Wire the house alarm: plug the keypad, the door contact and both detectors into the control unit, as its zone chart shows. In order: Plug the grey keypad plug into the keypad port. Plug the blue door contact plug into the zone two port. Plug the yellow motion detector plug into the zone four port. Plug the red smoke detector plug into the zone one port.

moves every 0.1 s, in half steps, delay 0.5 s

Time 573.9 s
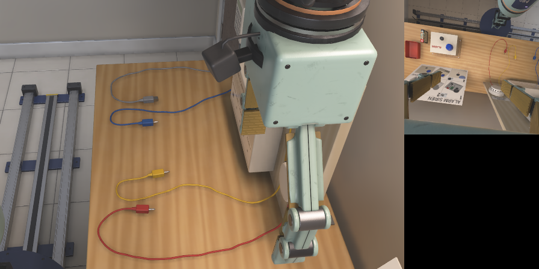C546 R523612338500600500488500599176e434457370

hold
R500502500
Re506494497
Re512486496
Re517478495
Re519474493
Re519472493
Re519474493
R500500500e517476493
Re514480496
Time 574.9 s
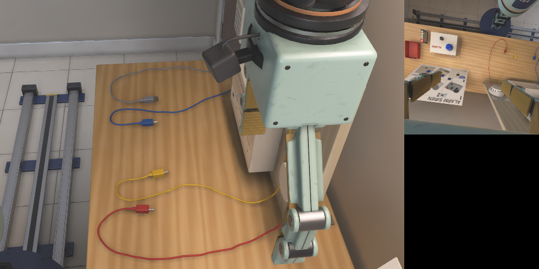C546 R523612338500600500488500599176e435456369

R500496500
hold
R498500500
hold
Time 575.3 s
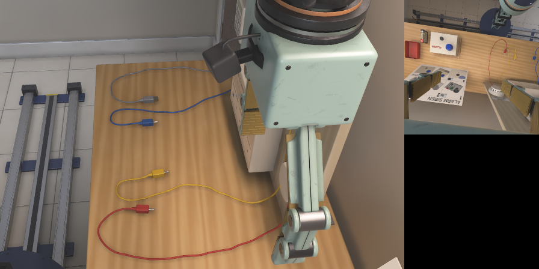C546 R523612338500600500488500599176e439451368

R500500500
hold
R501502504500500500460
R498516523500500500460
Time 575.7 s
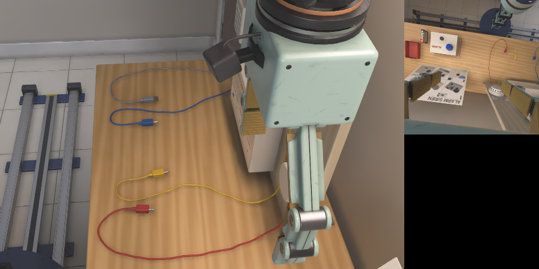C546 R523612338500600500488500599176e441448367

R493532546500500500460
R489548571500500500460
R486558587500500500460
R485564594500500500460
R485564594502500500460
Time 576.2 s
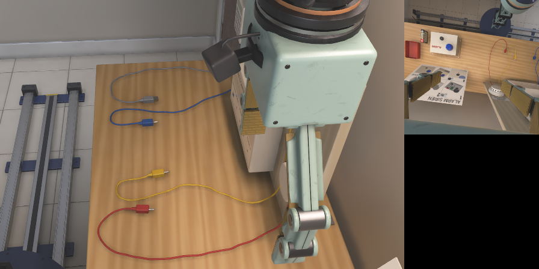C546 R523612338500600500488500599176e441448367

R485564594502500500460
R485562594502498500460
R483560596504498499460
R479556597504500499460
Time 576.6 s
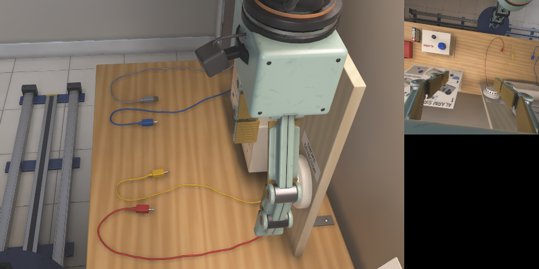C546 R521621351500600500488500599133e445450372

R477554597504500499467
R478552601
R474548601504498499500
R472544602
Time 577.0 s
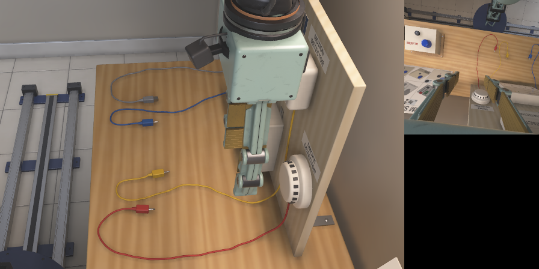C546 R518635371499600498487502599075e452453381

R470540604504498499500
R468538604504498499500
R468538604
R470538604504498501500
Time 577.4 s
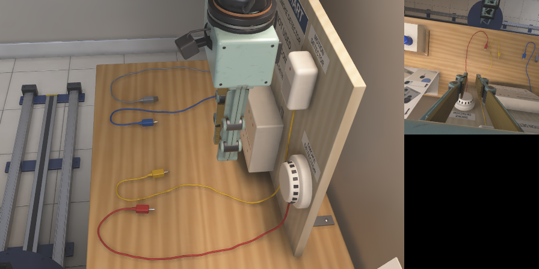C546 R514647391500600498487502599028e460457392

R468538604504498501500
R468538604
R468536604504498501500
R468538604
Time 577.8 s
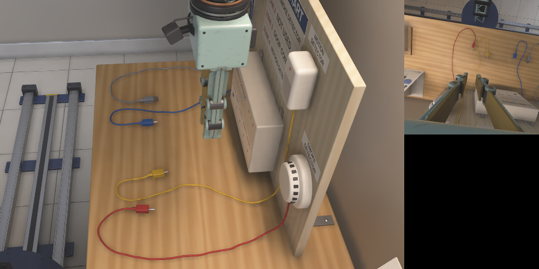C546 R508655412500600498486502599028e464461407

R468538604504496501500
R468538604
R470538604
R468538604
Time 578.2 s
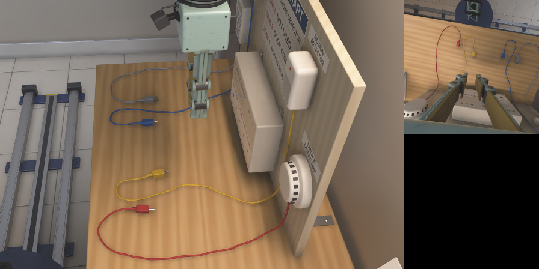C546 R502663434500600498485502599028e467467424

R468538606
R468538604
R471536600
R472534592
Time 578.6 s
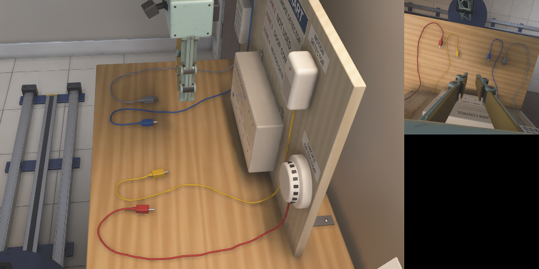C546 R496671455500600498483502599028e467473442

R479524572
R486518549
R494508525
hold
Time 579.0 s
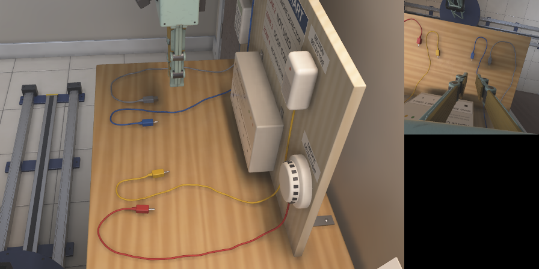C546 R490679476500600498483502599028e465481461

hold
hold
hold
hold
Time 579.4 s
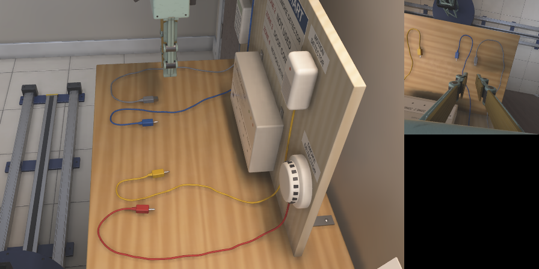C546 R485685491500600498483502599028e462486473

hold
hold
hold
R489514498
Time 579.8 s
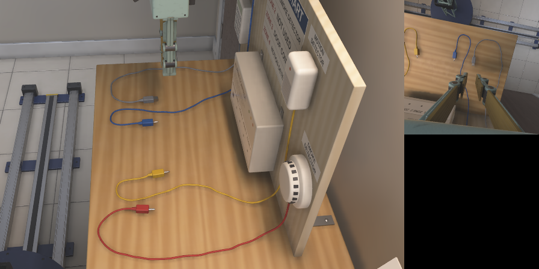C546 R485685492500600499483501599028e462487473

R475534496
R459556494500498500500
R450568494
R448570492
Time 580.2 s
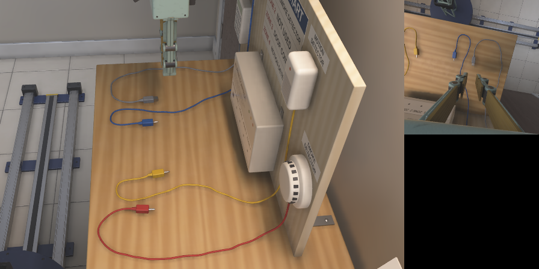C546 R485685492500600500483500599028e462487473

R454566491
R467554493
R481542497
R489530498
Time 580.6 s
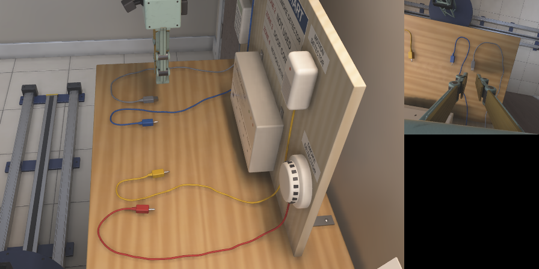C546 R479693492499600499482500598028e464491477

R493520497
R498510498
hold
hold
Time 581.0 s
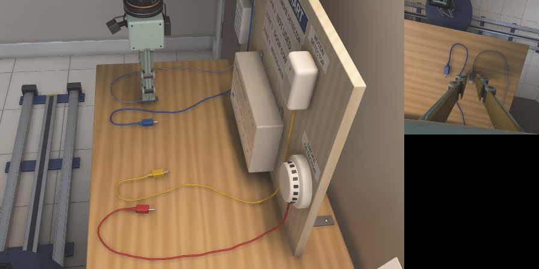C546 R471706490500600500482500598028e467503486

hold
R500500500500500500472
hold
hold
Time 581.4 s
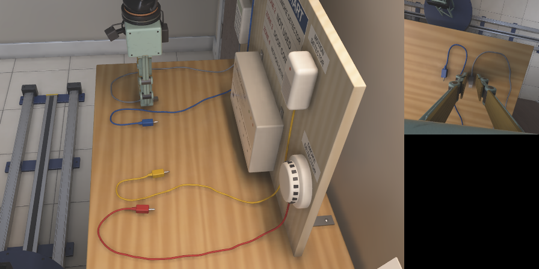C546 R470710490500600500482500598028e468507489

hold
hold
hold
hold
hold
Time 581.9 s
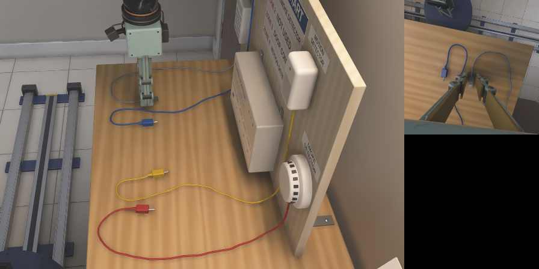C546 R470710490500600500482500598028e468507489

R504478501
R512452502
R530428497
R546420495500502500500
R564422492
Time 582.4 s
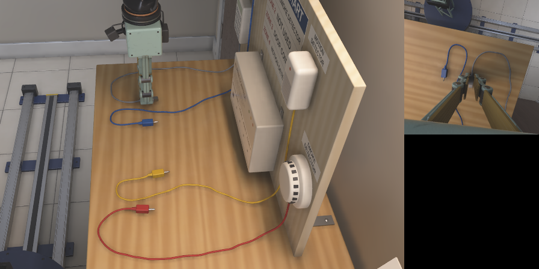C546 R470710490500600500482500598015e468507489

R573428490500504500500
R586446482500506500500
R591460473498506500500
R596476466500506498500
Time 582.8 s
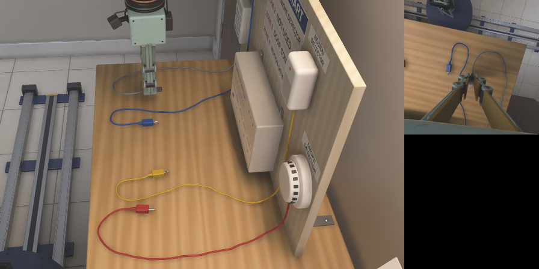C546 R474699490500600500482500598015e466499484

R598490464
R595504461
R587516464
R563534476
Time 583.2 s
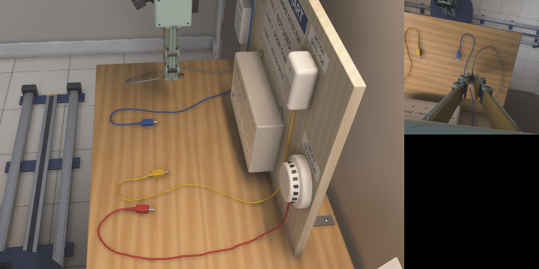C546 R489686487499600500485499599015e466487470

R537546490
R520542499
R516526501
R508510501
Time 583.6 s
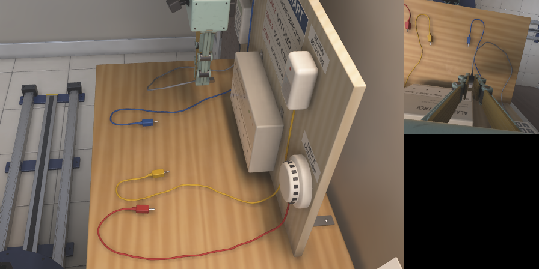C546 R508684479499600501487499599015e474488459

hold
R500500500
hold
hold
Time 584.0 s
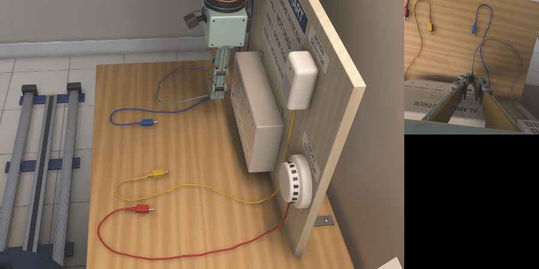C546 R516692477500600500487500599015e482495457

hold
hold
hold
hold
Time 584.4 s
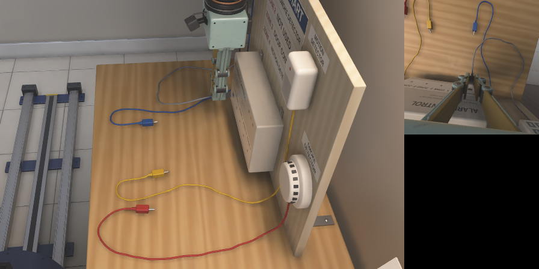C546 R517693477501600500487500599015e483497458

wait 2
R504502501
R508502501
R511502502
R510500500
R512500502
R516500501
R521500503
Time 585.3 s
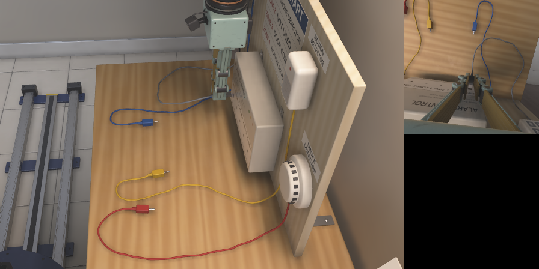C546 R517693477500600500487500599015e483497458

R525500504
hold
hold
hold
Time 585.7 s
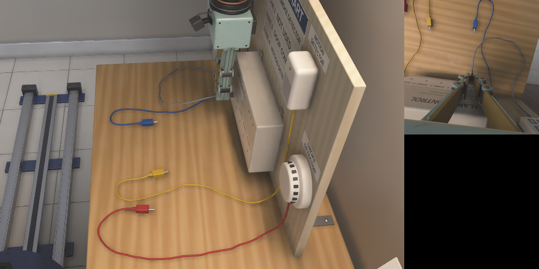C546 R520693478500600500487500599015e484497457

hold
R504500501
R498500500
hold
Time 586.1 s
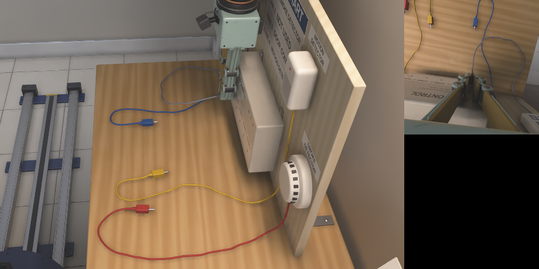C546 R522693478498600500487500599015e485499457

R498500500
hold
hold
hold
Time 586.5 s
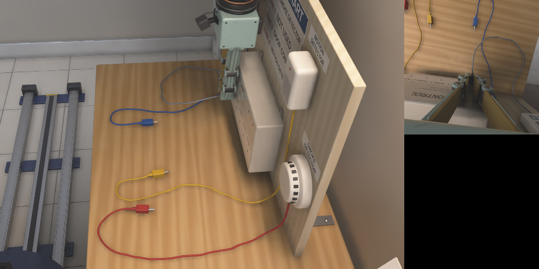C546 R522693478499600501487499599015e485498457

hold
R498500500499500504500
R500500500500500502513
hold
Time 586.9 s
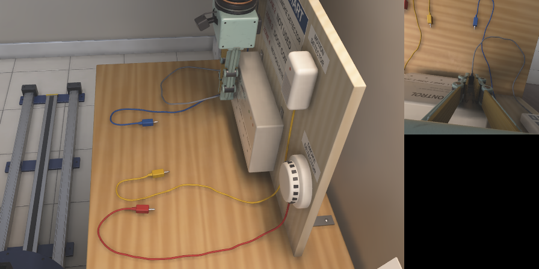C546 R522693478500600500487500599015e485498457

hold
R502500500
hold
hold
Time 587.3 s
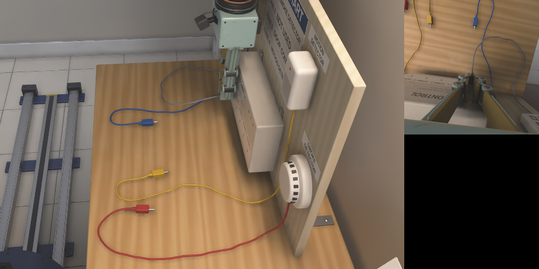C546 R522693478499600500488500599015e485498457

hold
hold
hold
R494476499
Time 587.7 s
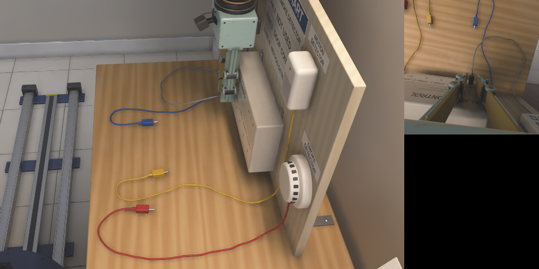C546 R522693478500600500488500599028e485498457

R484452499
R456438493
R431450487
R410480480
R401508479498498502500
R401538479
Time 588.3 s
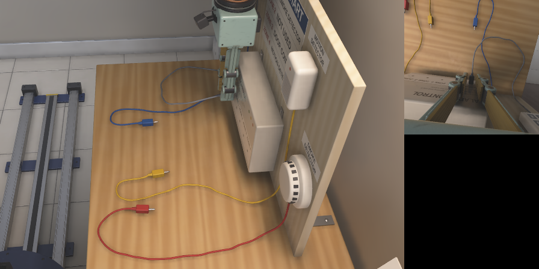C546 R521690478500600500488500599028e484497457

R408550480499498504500
R416558481
R430562483
R449550488498498502500
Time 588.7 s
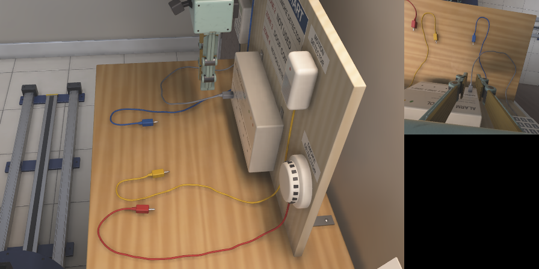C546 R506682475501600501488500599028e475486455

R468532493
R485514496
R494506499
hold
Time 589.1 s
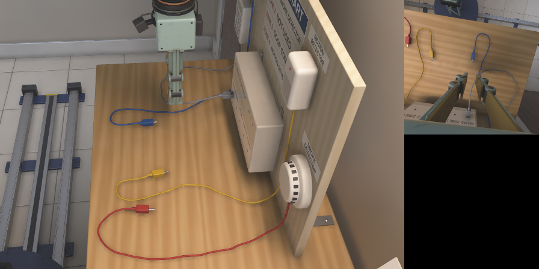C546 R488693471501600500486500599028e474490462

hold
R477514498
R454528493
R446542492
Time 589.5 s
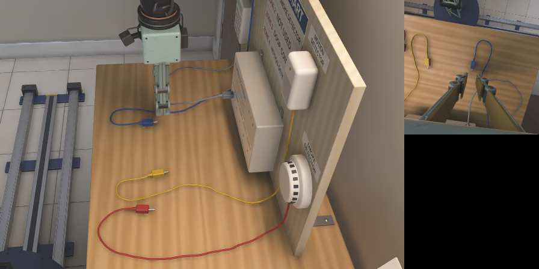C546 R482699470500600500486500599028e477496467

R456544491
R471540495
R486528498
R496514499
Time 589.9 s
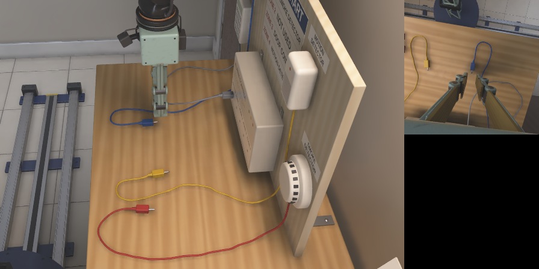C546 R479701469500600500486500599028e477497468

hold
hold
hold
R500500500500500500472
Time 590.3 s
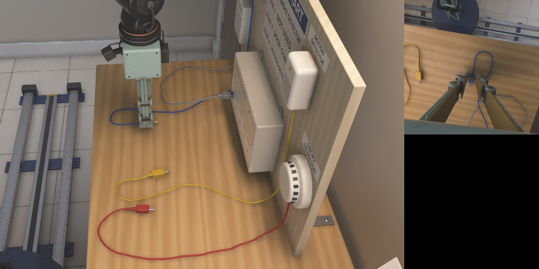C546 R471709468500600500486501599028e479506475

hold
hold
hold
hold
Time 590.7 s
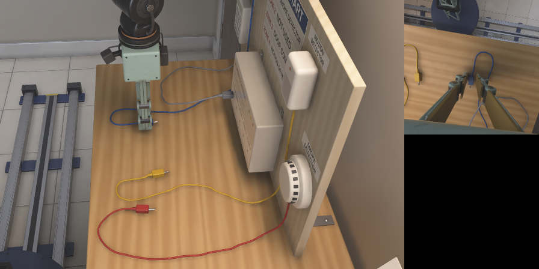C546 R471710468500600500486500599028e480508475

hold
hold
hold
R506474501
R516446501
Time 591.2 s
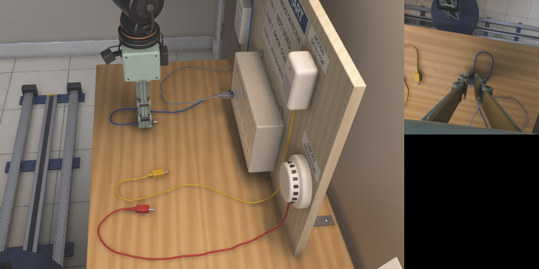C546 R471710468500600500486500599015e480508475

R536422494
R554416485
R573420476498502502500
R582430469
R589452459500504500500
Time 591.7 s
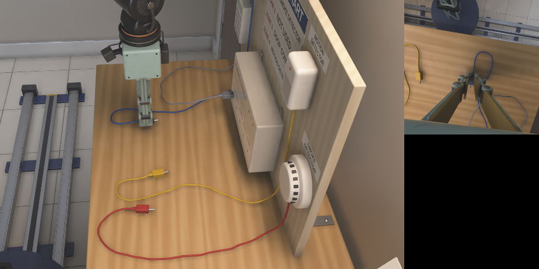C546 R472707468500600500486500599015e480506475

R591466447
R595480436
R592492431
R590504429498502498500
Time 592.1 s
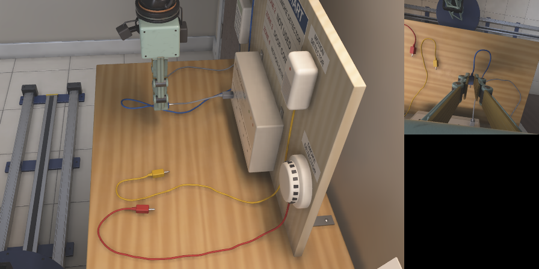C546 R483690465500600500486500599015e475490461

R584510432
R567530451
R545548475
R527548494
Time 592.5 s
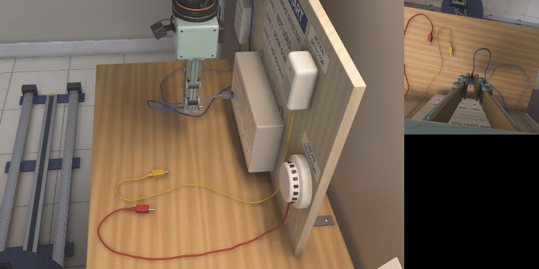C546 R502683453499600501487499599015e478484444

R518530499
R510512500
hold
hold
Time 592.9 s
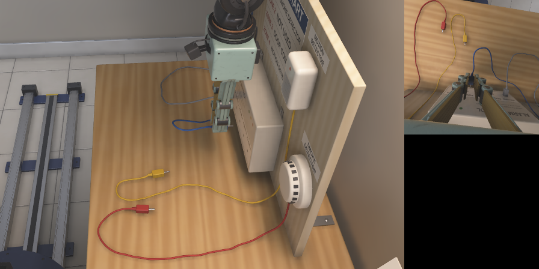C546 R517687442498600501488499599015e487488431

hold
hold
hold
hold
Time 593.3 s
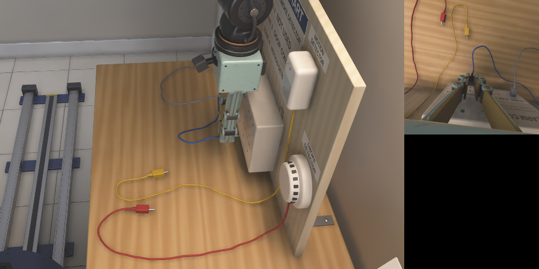C546 R521693441499600500488500599015e492494432

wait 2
R504500501
R509500503
R511500504
R511500502
R512500502
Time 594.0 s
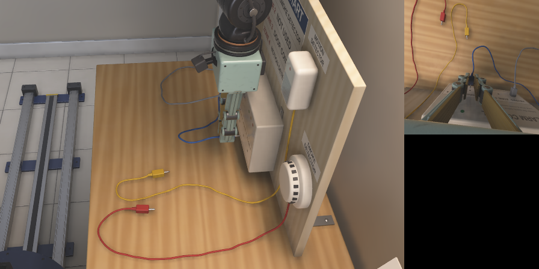C546 R521693441499600500488500599015e492494432

R518500501
R525500504
R527500504
R521502505
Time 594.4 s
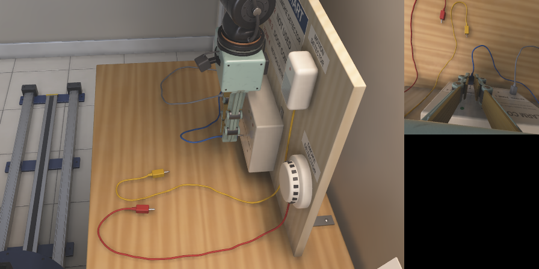C546 R522693442499600500488500599015e492495432

R519502503
hold
hold
hold
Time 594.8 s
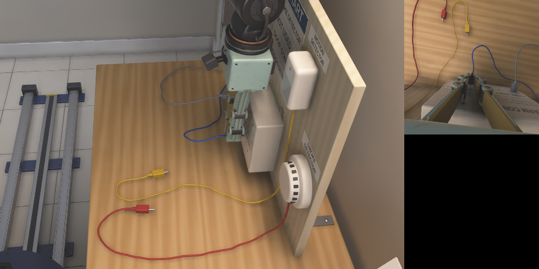C546 R525693442497600499488501599015e493495432

hold
R502500502
R498500500
R496500501
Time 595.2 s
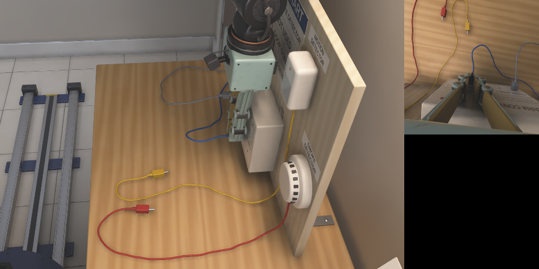C546 R526693442498600499488500599015e494496432

hold
hold
R498500500500500500513
R500500500
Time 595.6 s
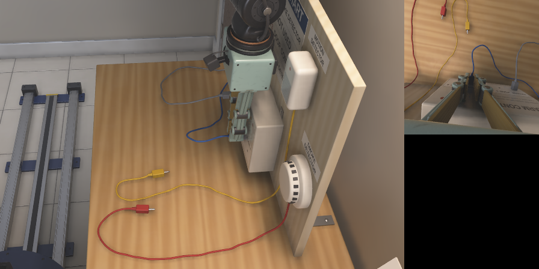C546 R526693442499600500488500599015e493496432

hold
hold
hold
hold
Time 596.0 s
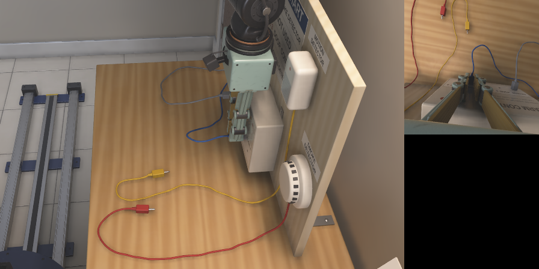C546 R526693442499600500488500599015e493495432

hold
hold
R494478499
R486454498
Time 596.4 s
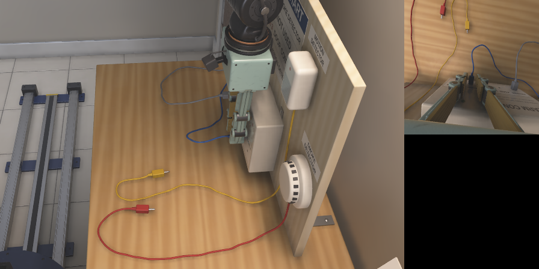C546 R526693442500600500488500599028e493495432

R462440490500498500500
R440448479500496502500
R420478468500492502500
R411508462500488502500
R411538464498488502500
R418552467498488502500
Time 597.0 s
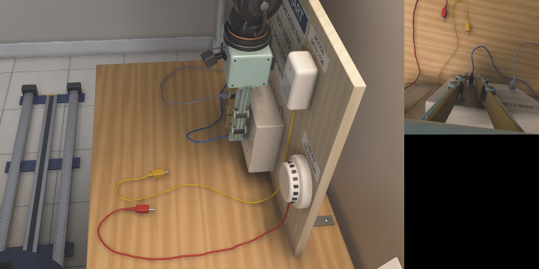C546 R525688442500600500488500599028e490491431

R429560471499490504500
R441560473
R458548480498498502500
R470532489
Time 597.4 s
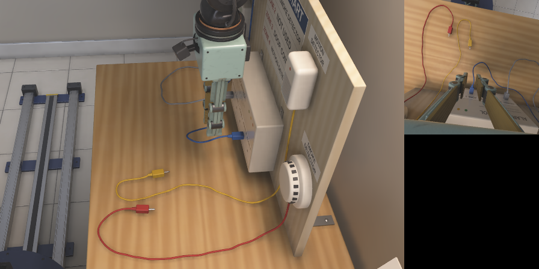C546 R510683437501600500483500599028e484483428

R487514494
R495506497
hold
hold
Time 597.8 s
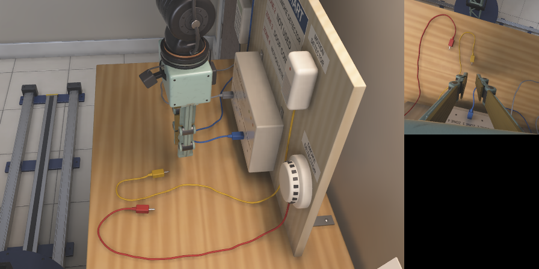C546 R495694430500600500476500597028e491492429

R477514496
R454528489
R447542486
R457544487
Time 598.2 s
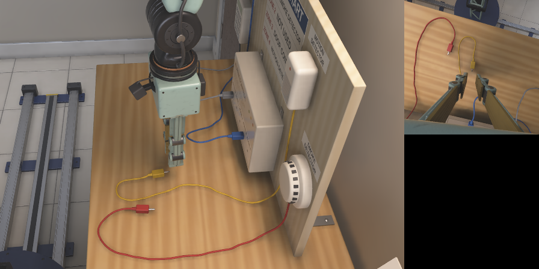C546 R491699429500600500476500597028e494496430

R472538492
R485528496
R496514499
R498506500
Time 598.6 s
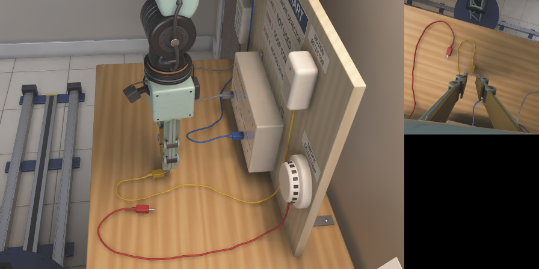C546 R488700428499600500476500597028e496499431

hold
hold
R502500500500500500472
hold
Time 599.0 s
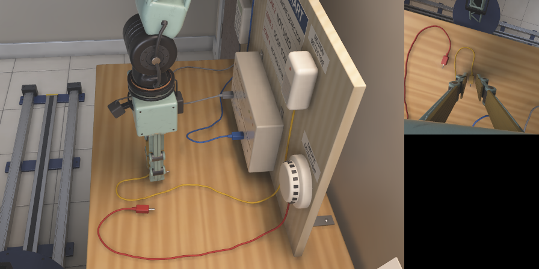C546 R480709426500600500476500597028e502509433

hold
hold
hold
hold
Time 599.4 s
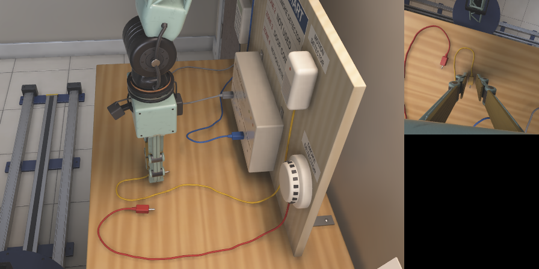C546 R480710426500600500476500597028e503510433

hold
hold
R506476501
R514448502
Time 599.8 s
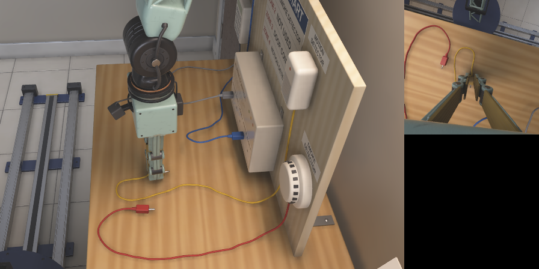C546 R480710426500600500476500597015e503509433

R529422503500502500500
R547416505500506500500
R566418506500510502500
R578426508500512502500
R591446510500512502500
R601464510500512500500
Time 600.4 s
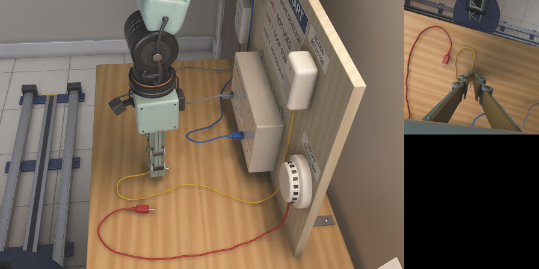C546 R482705426500600500476500597015e499504432

R607488509500508498500
R605508508
R576534506499502496500
R547548503
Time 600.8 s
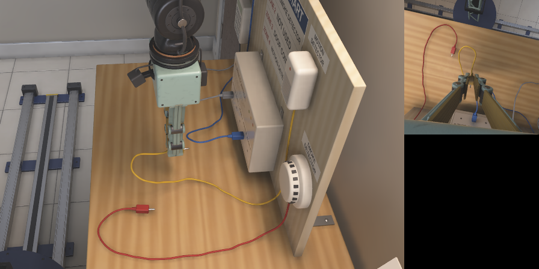C546 R494688427500600500482500598015e487486425

R525544502
R516526501
R506512501
hold
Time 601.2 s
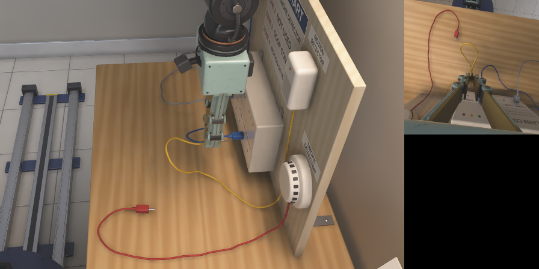C546 R512684429498600500487500599015e488485422

hold
hold
R500500500
hold
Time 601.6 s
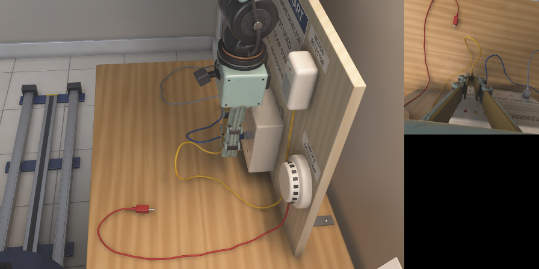C546 R521692429499600499488500599015e494493423

hold
hold
hold
hold
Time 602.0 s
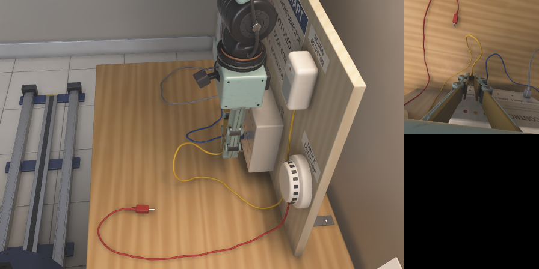C546 R522693429500600500488500599015e494494423

R506500501
R511500502
R512500502
R512500502
R514500502
R518500501
R523500502
R527500504
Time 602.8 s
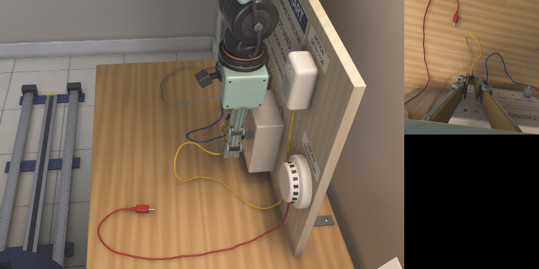C546 R523693430500600499488500599015e495494423

R521500503
hold
hold
hold
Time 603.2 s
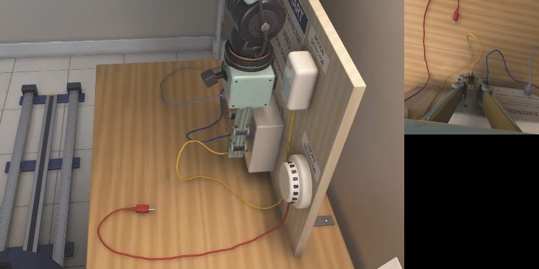C546 R525693430499600499488501599015e495495423

R504500501
R498500500
R496500499
hold
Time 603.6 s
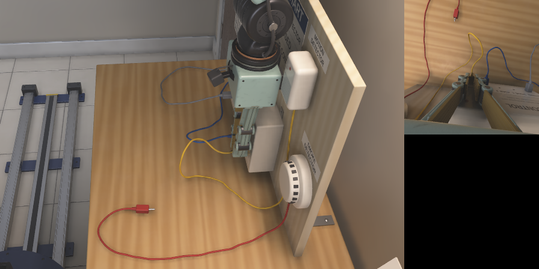C546 R528693430498600499488500599015e496495423

hold
hold
R498500500500500500513
R500498500
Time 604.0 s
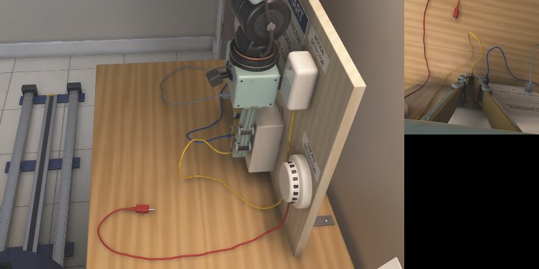C546 R528693430499600499488501599015e495495423

hold
hold
hold
hold
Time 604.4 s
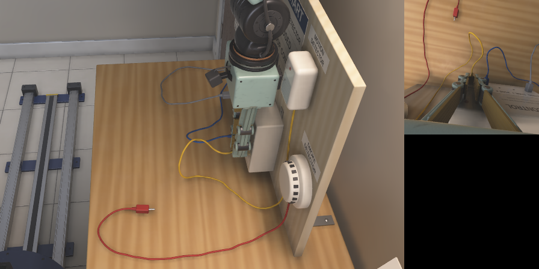C546 R527693430500600500488501599015e495495423

hold
R496476499
R485452496
R463438482
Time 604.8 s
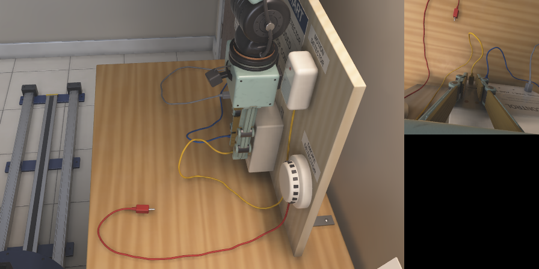C546 R527692430499600500488500599028e495495423

R440448465500502500500
R425474449500504500500
R416496441500508502500
R413520439498510502500
R415528439499510504500
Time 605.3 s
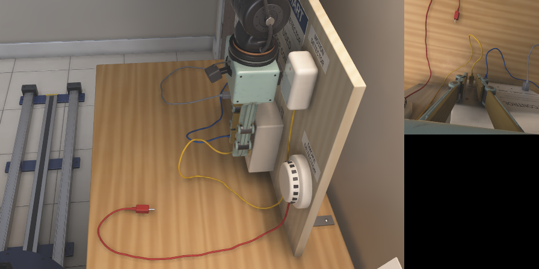C546 R526688430500600500488500599028e492491422

R420536446501510504500
R431544448499510504500
R436550452
R440552455498504502500
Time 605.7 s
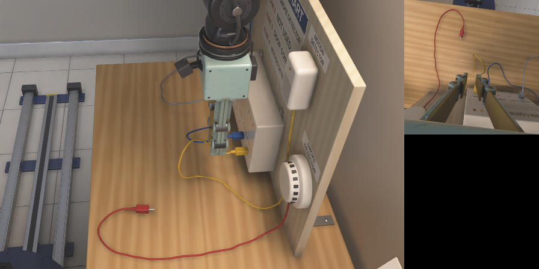C546 R512681421501600500491500600028e486482416

R450546464
R465534473
R482516487
hold
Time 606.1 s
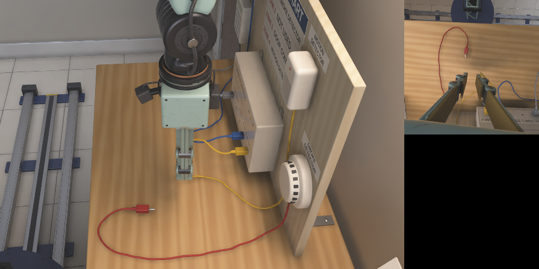C546 R495689409500600501499499600028e491486409

hold
R500500500
hold
R482510501
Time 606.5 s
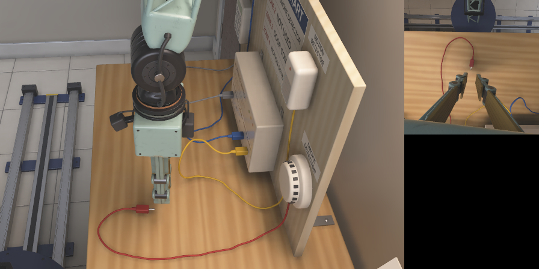C546 R485698402500600501500499600028e499496402

R460522500
R449538500
R451546500
R465542499500500502500
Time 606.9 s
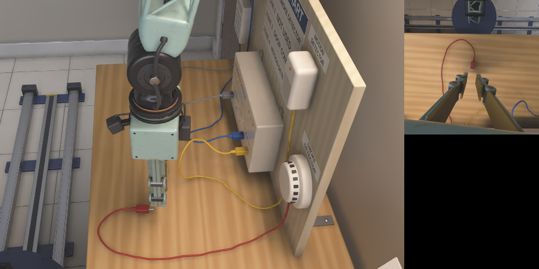C546 R484698401500600500500500600028e500497403

R480532499
R492518499
hold
hold
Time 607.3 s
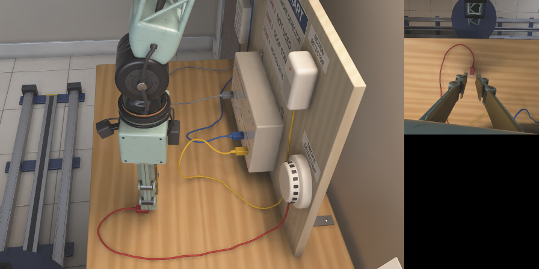C546 R478703401499600500500500600028e504503404

hold
R500500500500500500472
hold
R500500500
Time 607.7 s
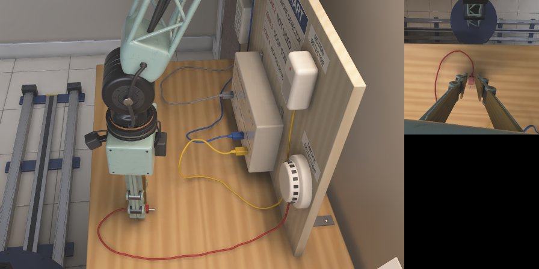C546 R473710401499600500500500600028e510513405

hold
hold
hold
hold
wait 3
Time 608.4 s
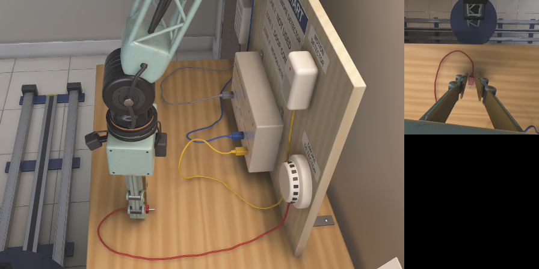C546 R473710401499600500500500600028e510513405

R506476501
R515448506
R530426522
R546420537500498498500
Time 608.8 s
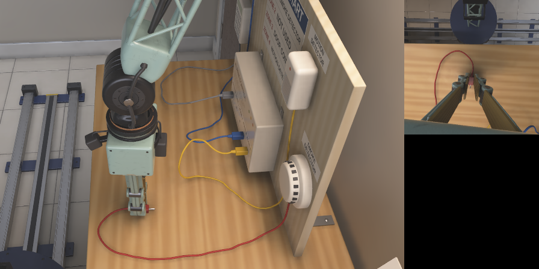C546 R473710401499600500500500600015e510513405

R559426553498496500500
R565436565500494500500
R567452574500492500500
R564462583502492500500
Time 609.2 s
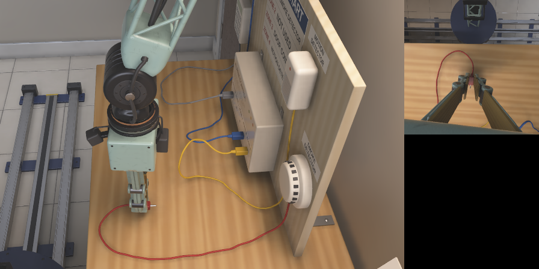C546 R474705402499600500500500600015e506506405

R559472590502492500500
R557482592502490500500
R556488596500490498500
R549496604500494498500
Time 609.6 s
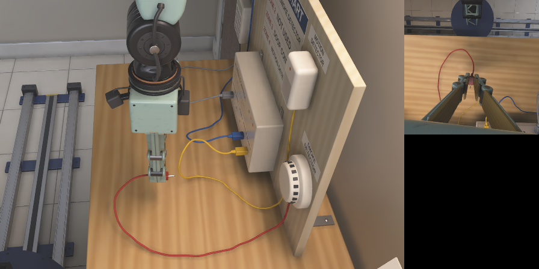C546 R483691410499600499499501600015e491487413

R545502604502496498500
R543504605
R543506603
R542514597
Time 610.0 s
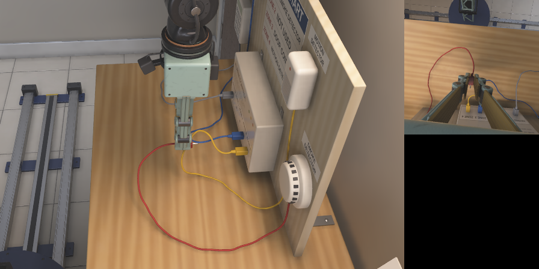C546 R496684427498600500493500600015e484482425

R535532567
R526548536
R520546513
R515530504
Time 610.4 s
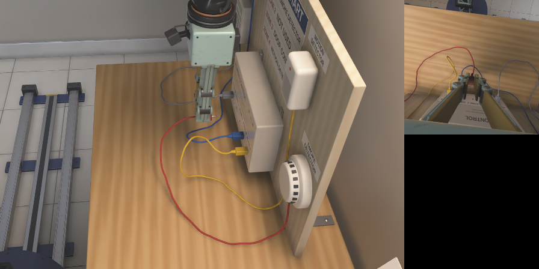C546 R507683447498600497488502599015e481485440

R510512500
hold
R500502498
hold
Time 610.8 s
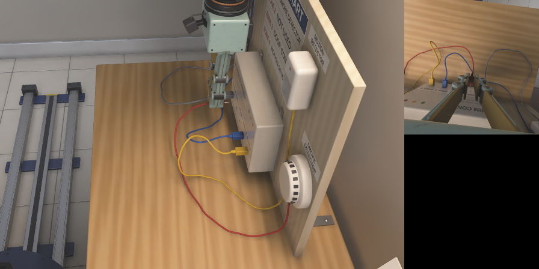C546 R515689465498600498488502599015e483492450

hold
R504500499
R510500500
R512500502
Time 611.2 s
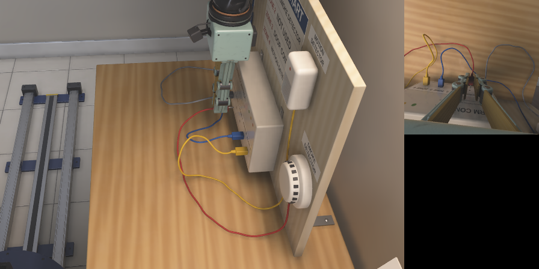C546 R518693465498600499488500599015e486496450

R511500502
R512500500
R518500501
R523500502
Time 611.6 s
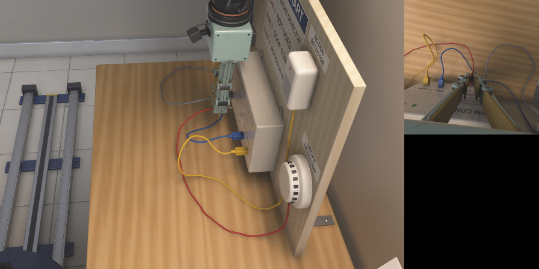C546 R518693465499600499488500599015e486496450

R527500504
R521500503501500496500
hold
hold
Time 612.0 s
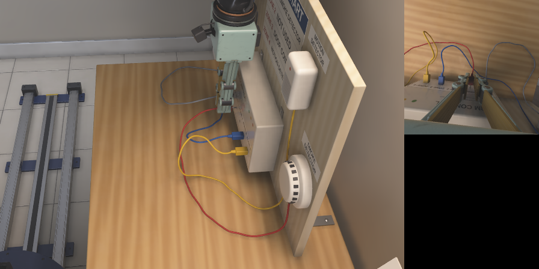C546 R520693466498600499488500599015e487496450

R504500499
R498500500500500498500
hold
hold
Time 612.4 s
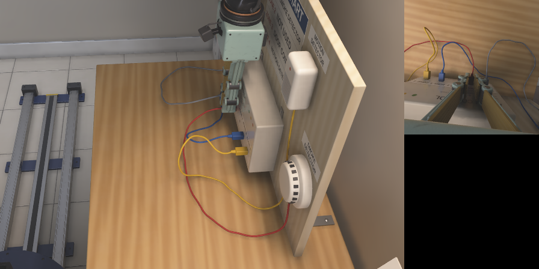C546 R523693466497600499488500599015e488497449

R498498498
hold
R498500498
R498498498498500500513
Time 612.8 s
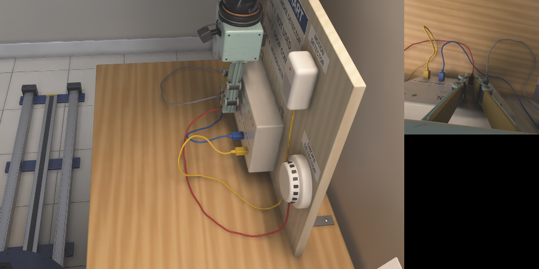C546 R523693466499600500488500599015e488497449

R500498500
hold
R502500500
hold
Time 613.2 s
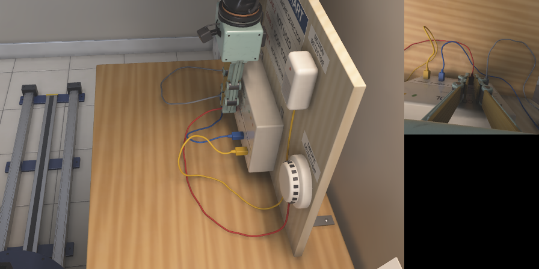C546 R523693466499600500488500599015e488497449

hold
hold
hold
hold
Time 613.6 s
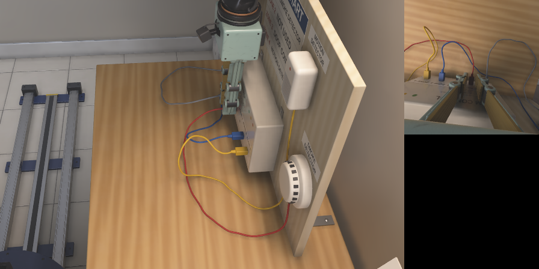C546 R523693466499600499488501599026e488497449

R494474499
R483446497500500500540
R462422490500500500540
R443422483500500500540
R421432474500500502540
R408442470500500502540
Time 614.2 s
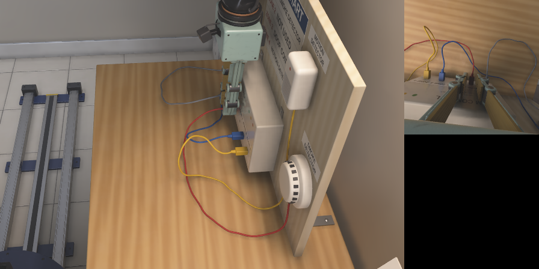C546 R523693466499600499488501599028e488497449

R410452470498500502540
R414458471498500502540
R433468476499500504540
R457480485499500504540
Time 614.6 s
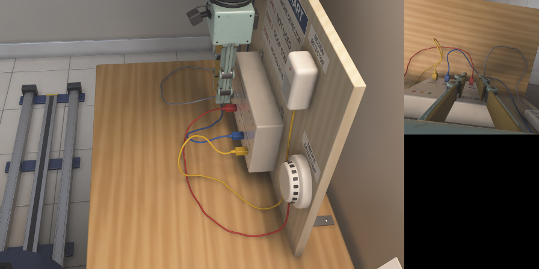C546 R516679464500600500488500599041e478484446

R479492493497500505537
R494498499499500504500
hold
hold
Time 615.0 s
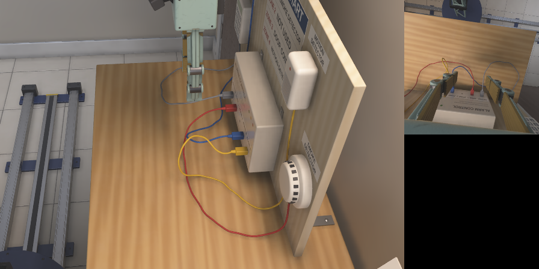C546 R498668458502600500488500599098e465471442

hold
R500500500
hold
hold
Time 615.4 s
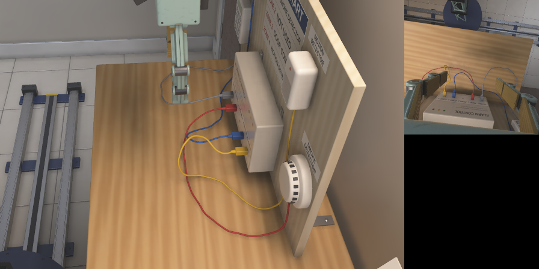C546 R492666456501600500488500599150e462468441

hold
hold
hold
hold
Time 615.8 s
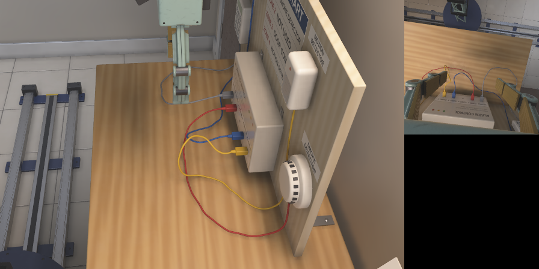C546 R492666456500600500488500599150e462468441

hold
hold
hold
hold
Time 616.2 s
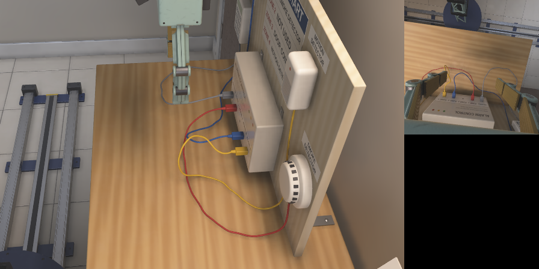C546 R492666456500600500488500599150e462468440

hold
hold
hold
hold
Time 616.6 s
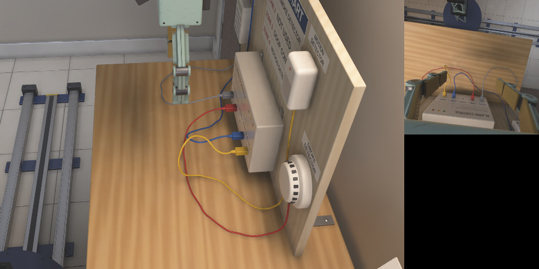C546 R492666456500600500488500599150e462468440

done
